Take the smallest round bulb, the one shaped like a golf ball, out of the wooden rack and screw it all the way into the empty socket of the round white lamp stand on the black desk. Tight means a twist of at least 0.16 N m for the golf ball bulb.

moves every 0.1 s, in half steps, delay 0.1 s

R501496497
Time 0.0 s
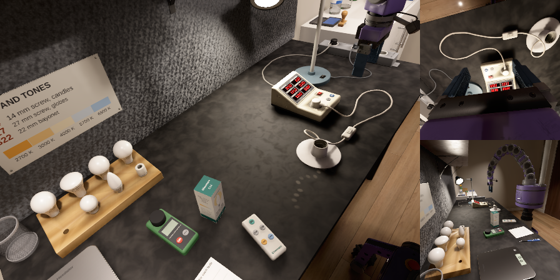C542 R607606430499600501429500430094e616493399

R500498496 B502502502
B507508508
B513517516
B520526524
B526534531
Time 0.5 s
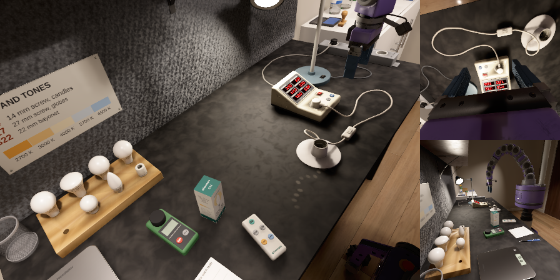C542 R597607428499600500431499427094e609493397

B531540536
B534545541
B537549545
B539551548
B540552549
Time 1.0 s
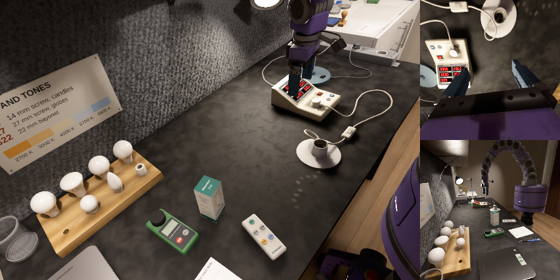C542 R543607410499600501445500417094e557492381

B539552549
B537550547
B536547544
B532541539
B527535533
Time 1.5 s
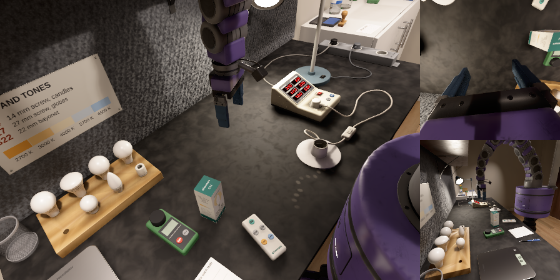C542 R497606386500600501459500409094e521493363

B522529527
B517521520
B511513512
B504505505
hold
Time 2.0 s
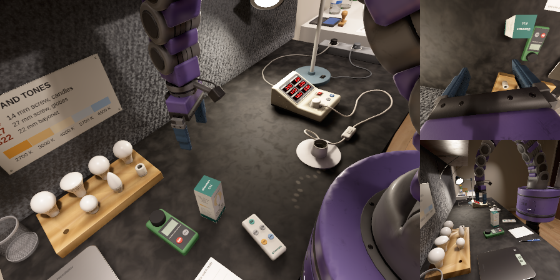C542 R476606371500600501466501406094e498493349

hold
hold
hold
hold
hold
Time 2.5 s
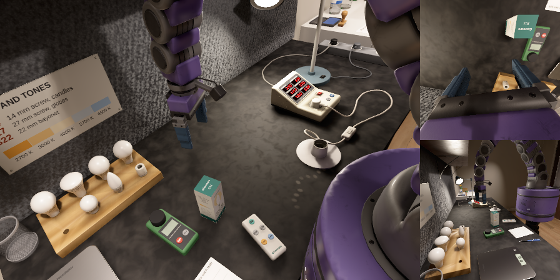C542 R477607372499600500466500406094e498493348

hold
hold
R497498497500500500497
R474504488500496500500
R448512478500492500496
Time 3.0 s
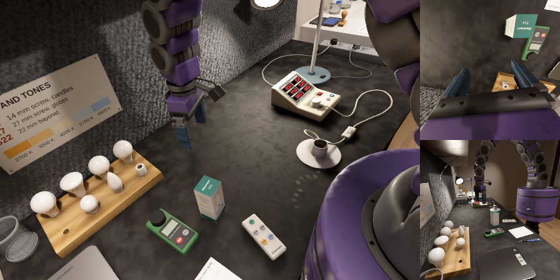C542 R475607371499600500467500406091e498493348

R425520471500490500500
R411522468500490500497
R405520466501490502500
R406522464501490502496
R405518465501490502500
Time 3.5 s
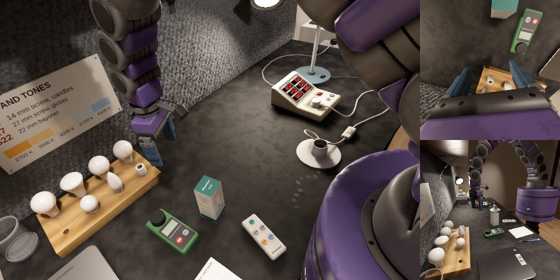C542 R453613363500600500475500403080e482501342

R404518463501490502497
R402516464501488502500
R402512464501488502496
R402510464499490503500
R400506465499490503497
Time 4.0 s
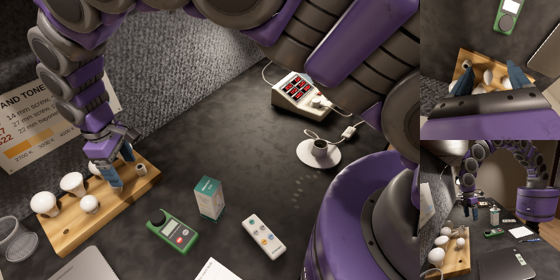C542 R426618354501600500485500401073e464513334

R405506466502490504500
R412504468502490504496
R426504473499490503500
R442502480499490503500
R470498492
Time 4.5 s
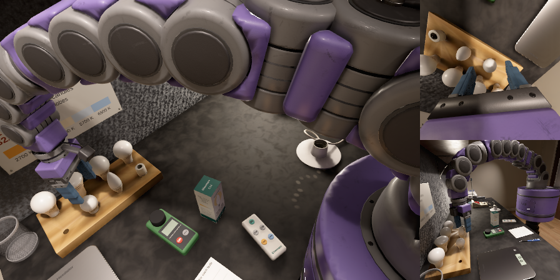C542 R402621345501600500495500400066e452527329

hold
hold
hold
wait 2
R502496499
R502494499
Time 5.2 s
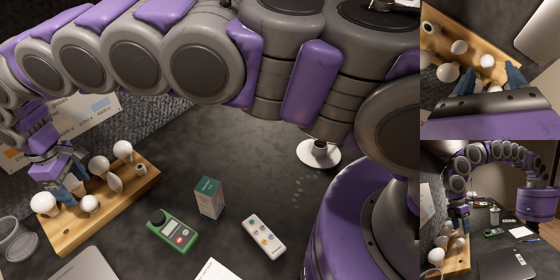C542 R400621344500600500496500400066e450530328

hold
hold
hold
R496516506500500500494
R489536514
R489554514
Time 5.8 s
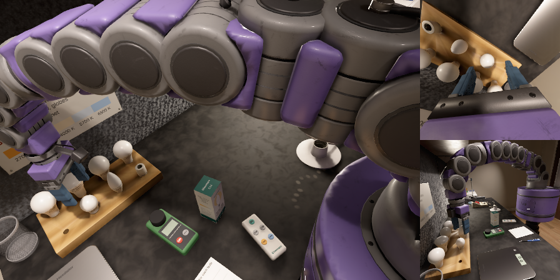C542 R399623345500600500496500400060e449535330

R492560510
R495560504
R501556502
R502542499
R502526499
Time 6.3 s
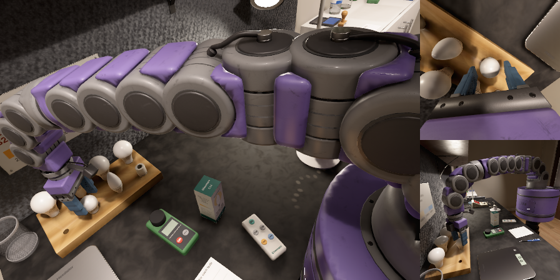C542 R398639347501600500496500400060e448549331

R502514499
hold
hold
R504498498500500500474
hold
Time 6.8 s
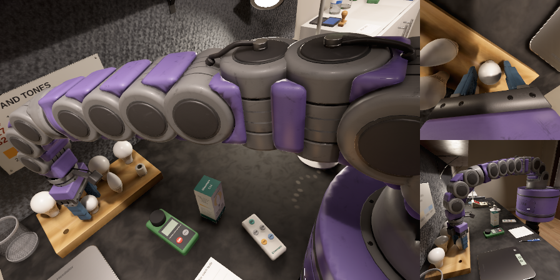C542 R397643347500600500496500400060e448552331

hold
hold
hold
hold
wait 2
R503474501
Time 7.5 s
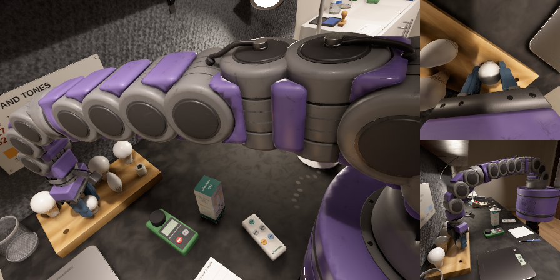C542 R397643347500600500496500400042e448552331

R503450501
R504426500
R509416496
R532424483497498499500e524430504
R553436476e538426500
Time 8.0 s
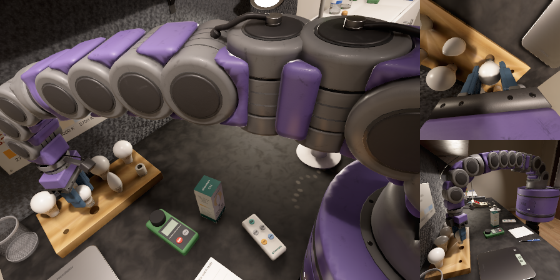C542 R399629347500600501496501400042e449539330

R574460479497496499500e541428488
R579476486499492498500
R585482494499488498500
R594478508499484498500
R600470520502482499500
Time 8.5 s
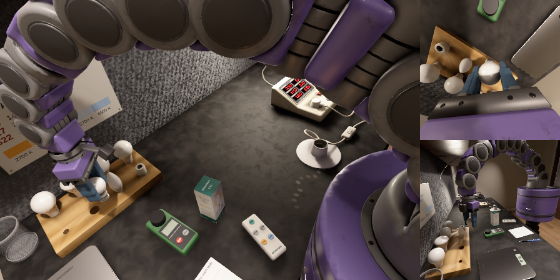C542 R417619342499600500502500400042e460518326

R601466528502482499500
R603466532499482498500
R602470535499480498500
R604476534501480497500
R603480536501482497500
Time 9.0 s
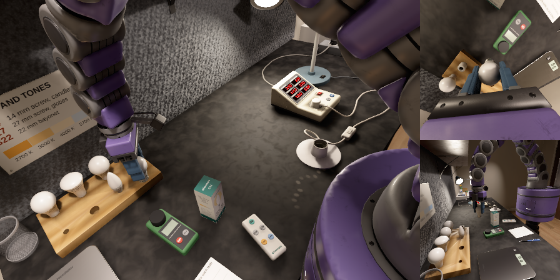C542 R445612350499600500520500402042e474501327

R606488535499480498500
R604494534500480500500
R605496533501480497500
R604498534501482497500
R604498536500482500500
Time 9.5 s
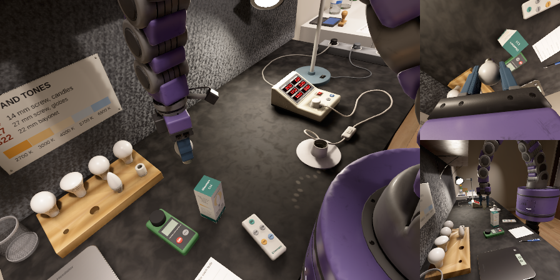C542 R473609359499600500538500407042e492493338

R606498535500480500500
R605498533501480497500
R605498531501482497500
R605498533502482499500
R605498533500480500500
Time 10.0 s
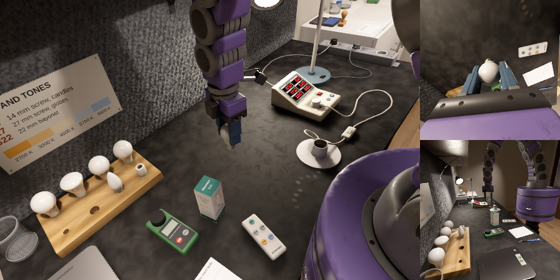C542 R501609368499600500553500415042e514491351

R604498534499480498500
R604498536501480497500
R604498534502480499500
R604498534502482499500
R604500534502482499500
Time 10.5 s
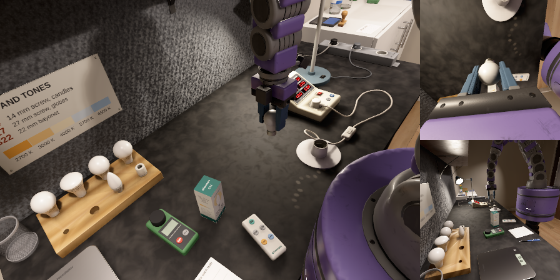C542 R530609378499600499568500427042e540490361

R601512533500480500500
R598524532500480500500e580528531
R589538530502482499500
R577548524502482499500
R561548518502480499500
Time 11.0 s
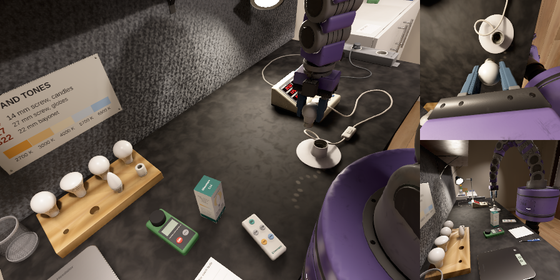C542 R557615387499600499580500440042e564496369

R545538512502482499500
R524520504502490499500
hold
hold
hold
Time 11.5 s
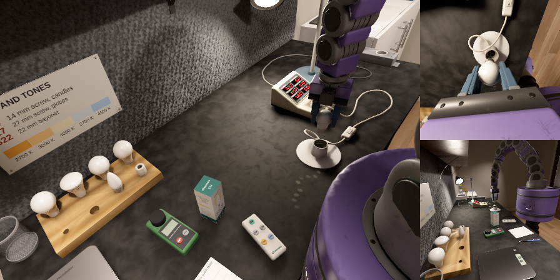C542 R566624390500600500586500450042e572503374

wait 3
R499498498
hold
hold
R503500497
R504518494
R506536493
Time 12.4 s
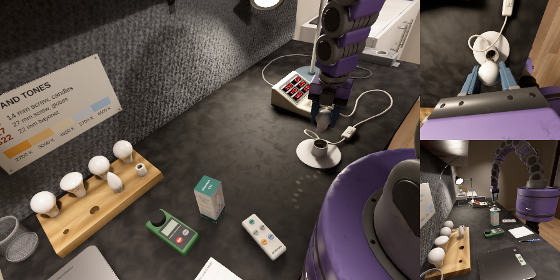C542 R566624390500600500586500450042e572504374

R506544495
R505542496
R502536495
R501528497
R500520500
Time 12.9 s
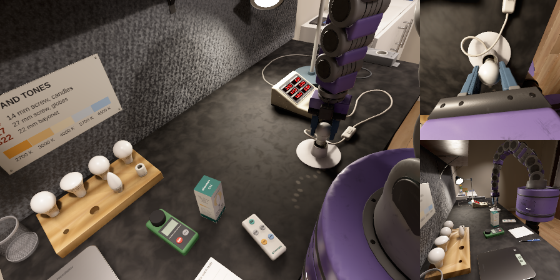C542 R567636389500600499586500450042e571515379

R499516498
hold
R501500497
hold
hold
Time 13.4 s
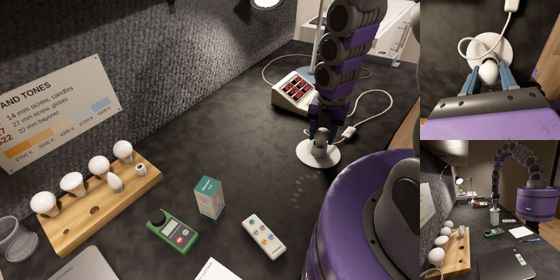C542 R567639389499600501586501450042e571518380

R501500497499512498500
R501504497498536496500
R501506497498558496500
R501506497497574499500
R503506497497582499500
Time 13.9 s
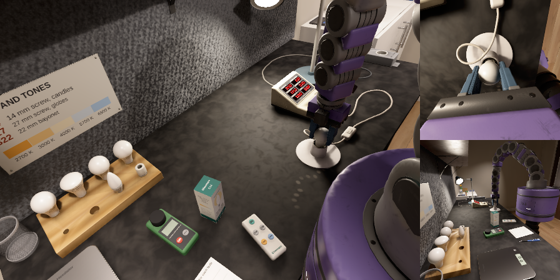C542 R567639389499600501566501425042e570518380

R503506497497582497500
R501506497497584497500
R500508496497584499500
R500506496497584499500
R500506496497582499500
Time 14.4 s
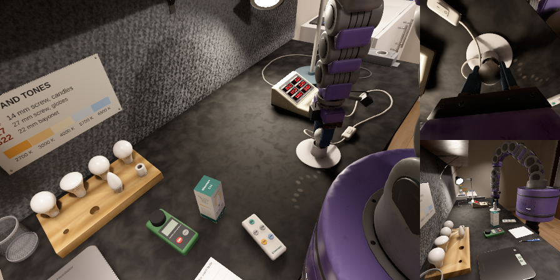C542 R567640389500600501485501401041e566518381

R500506496497582499500
R500506496498584501500
R500508496500584500500
R500506496500582500500
R500506496500584500500
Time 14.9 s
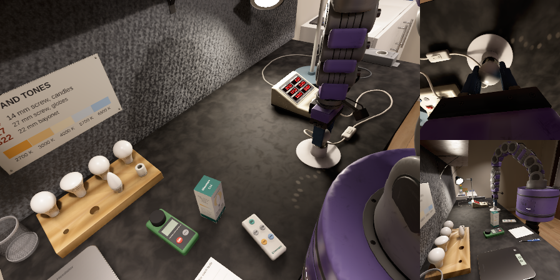C542 R567640389500600500425500434041e564518381

R500508496499584498500
R500508496499584498500
R500506496500584500500
R499506494499582498500
R499506494499582498500
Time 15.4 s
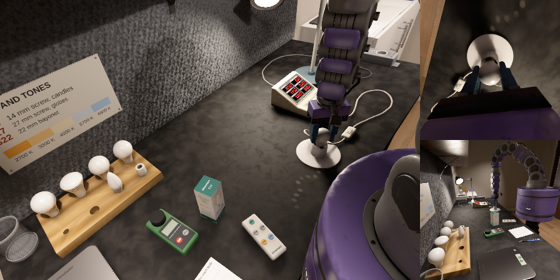C542 R567640389500600500401500515041e561518381

R500506496499584498500
R500508496499584498500
R500508496499584498500
R498506496499584498500
R498506496499584498500
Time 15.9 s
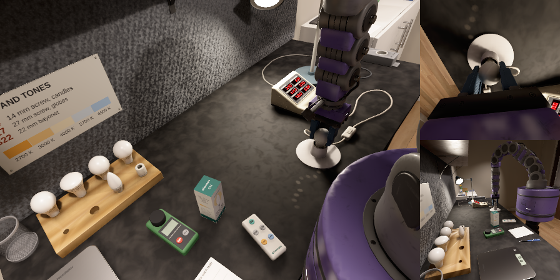C542 R568640389499600500435499576041e559519380

R499506498499582498500
R499508498499584498500
R499508498499584498500
R499506498499582498500
R499506498499582498500
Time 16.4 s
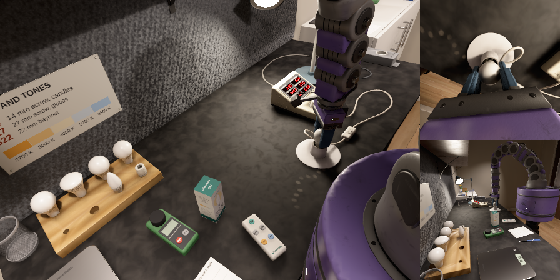C542 R567640389500600500508500600042e554520379

R499508498499574498500
R499508498500560500500
R499508498500534500500
hold
R500506500500502500500
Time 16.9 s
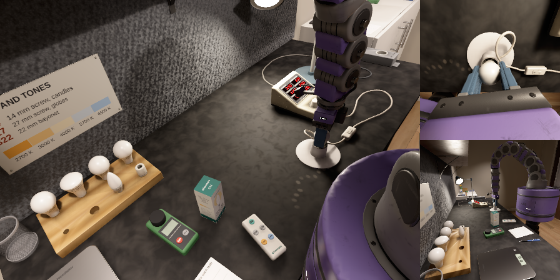C542 R567640389500600500556500583042e551521378

hold
hold
R499496498500500500510
R499496498500500500516
R501496497
hold
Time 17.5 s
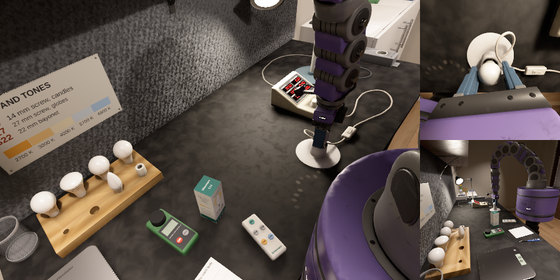C542 R567640389500600500556500583057e551521378

hold
R501496497500498500500
R501498497500484500500
R501498497500466500500
R501498497500436500500
R501498497501408502500
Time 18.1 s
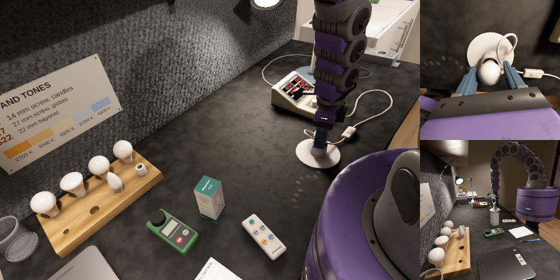C542 R567640389500600500545500589058e551521378

R500498496501398502500
R501498497500396500500
R501498497500398500500
R499498498498396501500
R501496497500396500500
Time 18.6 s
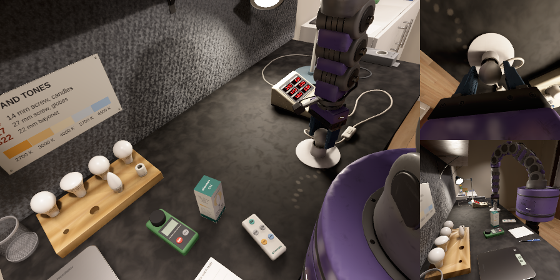C542 R567640389500600500446500584058e559519380

R501496497501398502500
R501498497501398502500
R502498499500396500500
R501496497498398501500
R501496497498402501500
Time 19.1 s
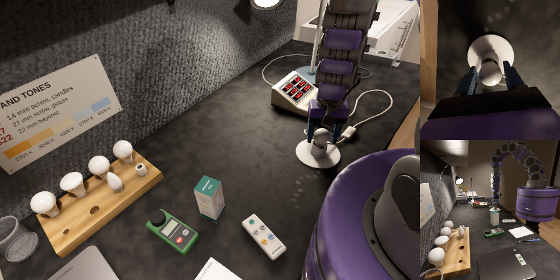C542 R567640389500600500400500499058e564518381

R501498497500426500500
R501498497500452500500
R501498497500476500500
hold
hold
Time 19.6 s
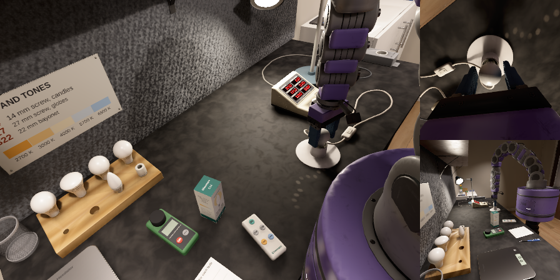C542 R567640389500600500413500451058e565518381

R501496497500502500476
hold
hold
hold
hold
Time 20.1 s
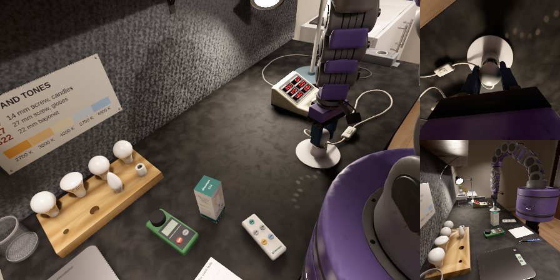C542 R567640389500600500413500451042e565518381

hold
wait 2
R500500500501512502500
R500504500500536500500
R499506498502558499500
R501506497502574499500
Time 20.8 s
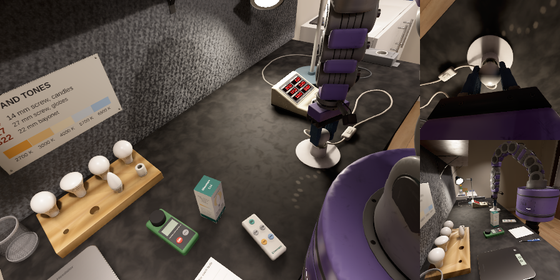C542 R567640389500600500405500468041e565518381

R502506499500582500500
R502508499501584497500
R502506499501586497500
R502506499501586497500
R504506498501584497500
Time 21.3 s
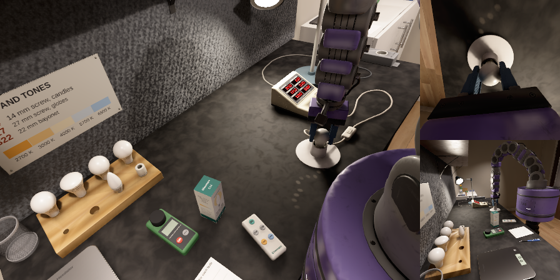C542 R567640389499600500410499543041e563518381

R504506498499584498500
R504508498499586498500
R504506498501586497500
R504506498499584498500
R504506498499584498500
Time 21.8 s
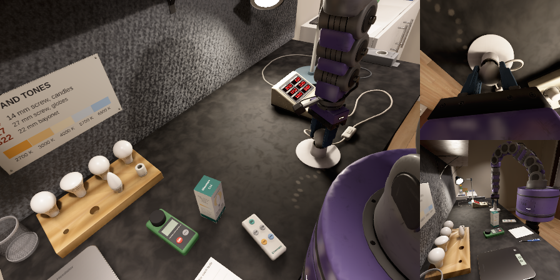C542 R567640389499600500469499595041e559519380

R503508497499584498500
R503508497499586498500
R503506497499586498500
R503506497499584498500
R502508495499584498500
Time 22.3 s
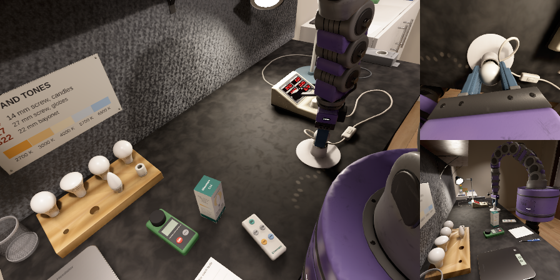C542 R567640389499600501547500588041e555520379

R502508495499584498500
R502506495497586499500
R502506495497586499500
R502508495499584498500
R501508493499586498500
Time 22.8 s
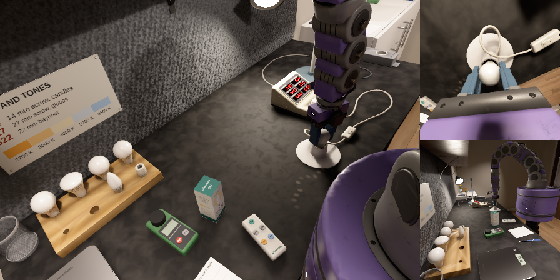C542 R567640389500600501598500521041e551522378

R501506493499584498500
R499506494499574498500
R500506496499560498500
R500506496500534500500
R500506496500512500500
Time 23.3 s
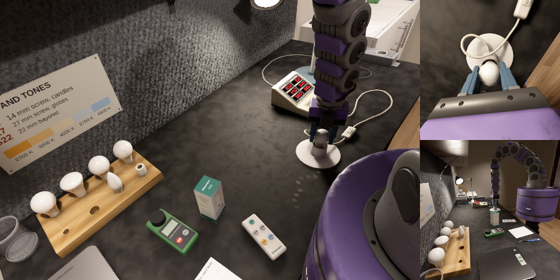C542 R567641389500600501593501463041e550522377

hold
hold
R501496497500500500510
R500496496500500500516
hold
hold
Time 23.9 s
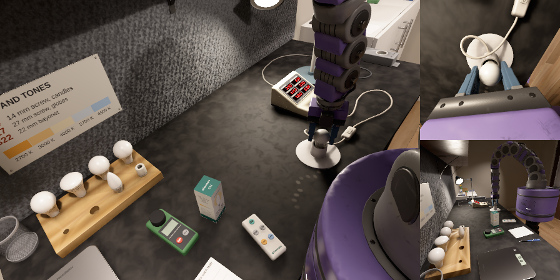C542 R567640389500600500592501462052e550522377

hold
R501498497500498500500
R501498497500484500500
R502498499500466500500
R501498497500436500500
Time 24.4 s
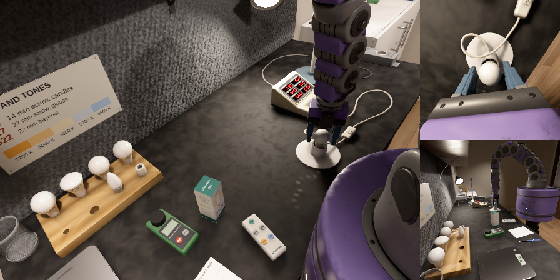C542 R567640389500600500595500470057e550522377

R503498497500408500500
R501498497500396500500e511498506
R501498497498394501500
R500498496498394501500
R501498497501396502500
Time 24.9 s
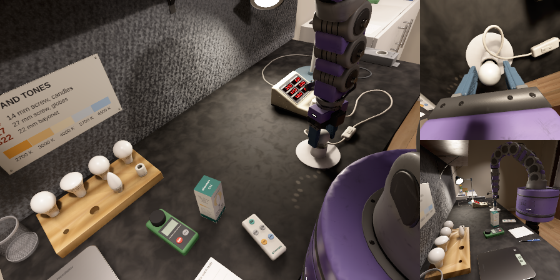C542 R567641389500600499583500556057e553521379

R501498497501396502500
R501496497501394502500
R499496498500396500500
R502498499500398500500
R501498497500396500500
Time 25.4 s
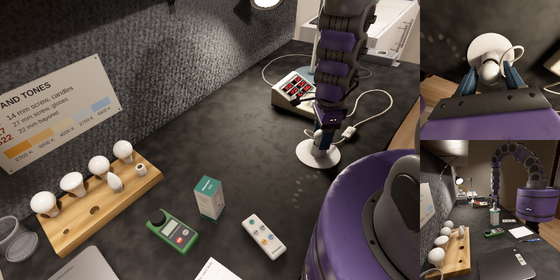C542 R567641389500600500497500600057e560519380

R501496497499396503500
R501496497498396501500
R501498497500396500500
R501498497501394502500
R501498497499398503500
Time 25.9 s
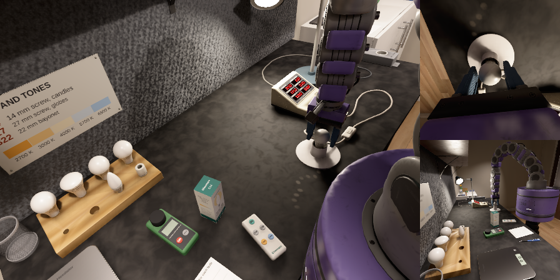C542 R567641389500600500414500550057e564519381

R501498497500396500500
R499496498500400500500
R501496497500426500500
R502498499500452500500
R502498499500476500500
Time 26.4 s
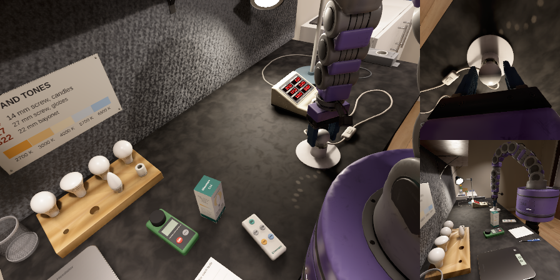C542 R567641389500600500407500464057e567519381

hold
hold
R499498498500502500476
hold
hold
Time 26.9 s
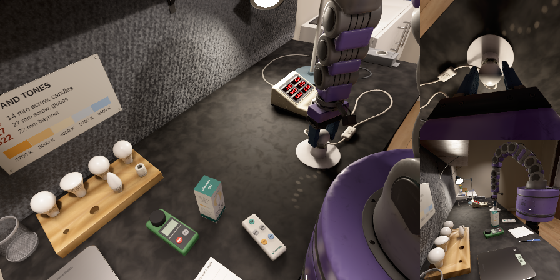C542 R567641389500600500407500462048e567519381

R501496497
hold
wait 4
R503494497
hold
hold
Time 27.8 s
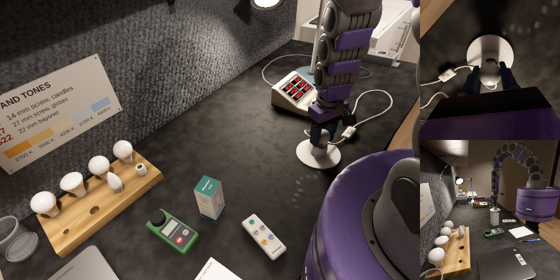C542 R567641389500600500407500462042e567519381

hold
R499498498501512502500
R499502498500536500500
R501506497500558500500
R501508497500574500500
R501508497500582500500
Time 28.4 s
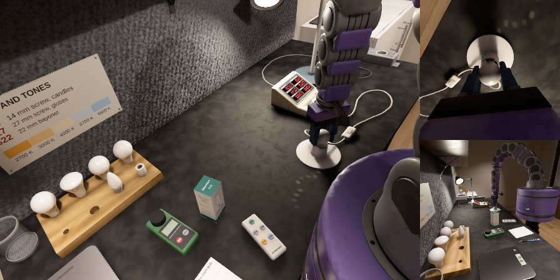C542 R567641389500600500401500486042e567519381

R501508497502584499500
R501508497502584499500
R501508497500584500500
R501508497499584498500
R501508497499584498500
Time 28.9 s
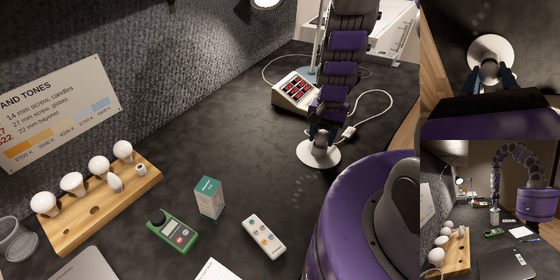C542 R567641389499600500421500561042e565519381

R501508497499584498500
R501508497499584498500
R501508497499584498500
R501508497499584498500
R501510497499584498500
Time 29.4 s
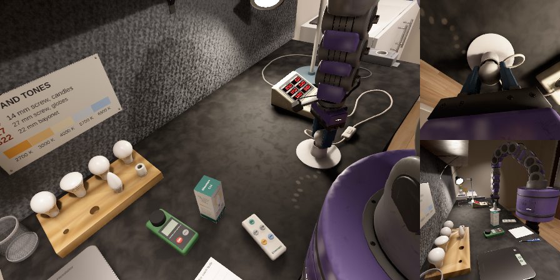C542 R567641389499600500488500599042e562519381

R501508497499584498500
R501508497499584498500
R501508497499584498500
R499508498499586498500
R499508498500584500500
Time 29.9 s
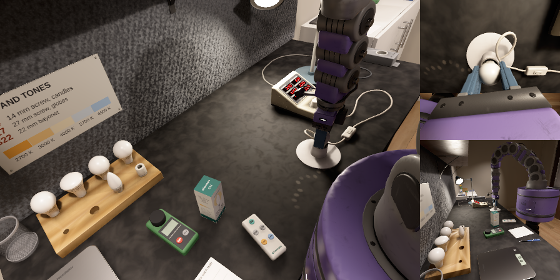C542 R567641389500600500569500573042e556521380

R502508499500584500500
R502508499499582498500
R502508499501574497500
R501510497501562497500
R501508497499548498500
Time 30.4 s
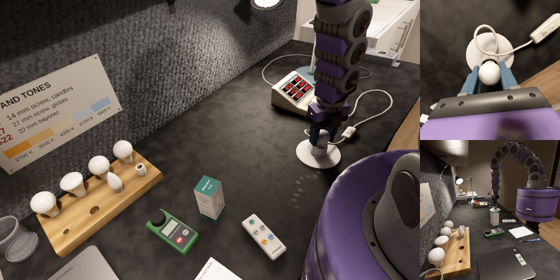C542 R567641389499600500599501513042e553522379

R501508497499532498500
R501508497501516497500
hold
R501508497499504498500
hold
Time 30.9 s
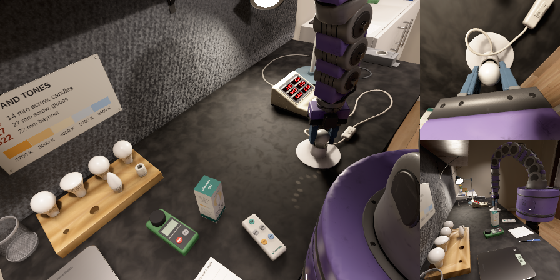C542 R567641389499600500599501489042e552522378

hold
R501498497500500500510
R503496497499500498516
hold
hold
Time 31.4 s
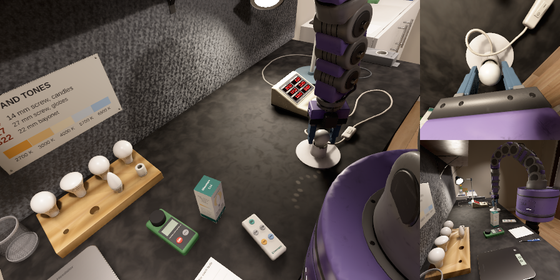C542 R567641389499600500599500488056e552522378

hold
R501494497500500500514
R501474497
R501450497502500499520
R500430496502492499500
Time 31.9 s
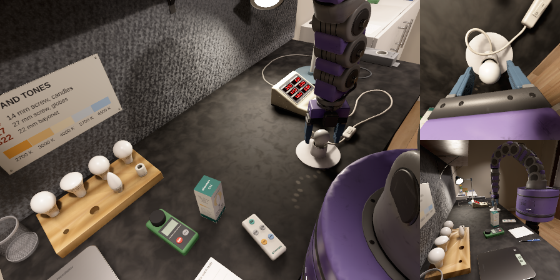C542 R567638389500600500599500488077e549518375

R500420491500484500513
R503422472498480501500
R504426452498476501500
R504442432498474501500
R502460424500474500500e506454455
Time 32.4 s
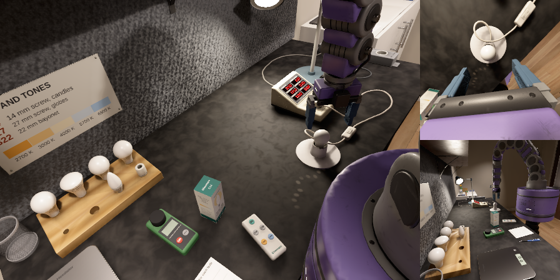C542 R568618381500600501600500505094e547500363

R502474428497474499500e510466465
R503480444497476499500e514474474
R502488466498484501500
hold
hold
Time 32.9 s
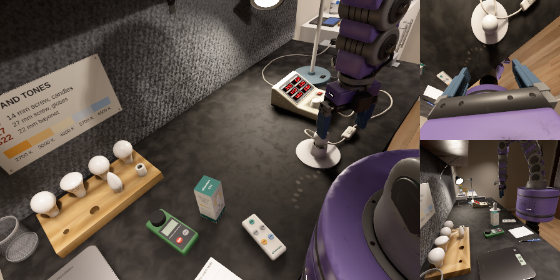C542 R568612368500600501597500524094e551493357

hold
hold
hold
R501498497
hold
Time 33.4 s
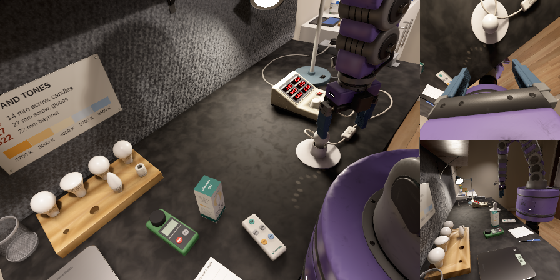C542 R568612368500600500597500524094e550493357

hold
hold
hold
hold
hold
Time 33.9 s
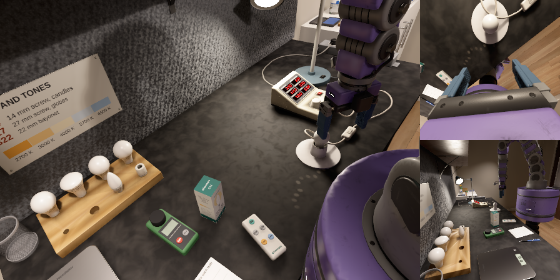C542 R568612368500600500597500524094e550493357

done
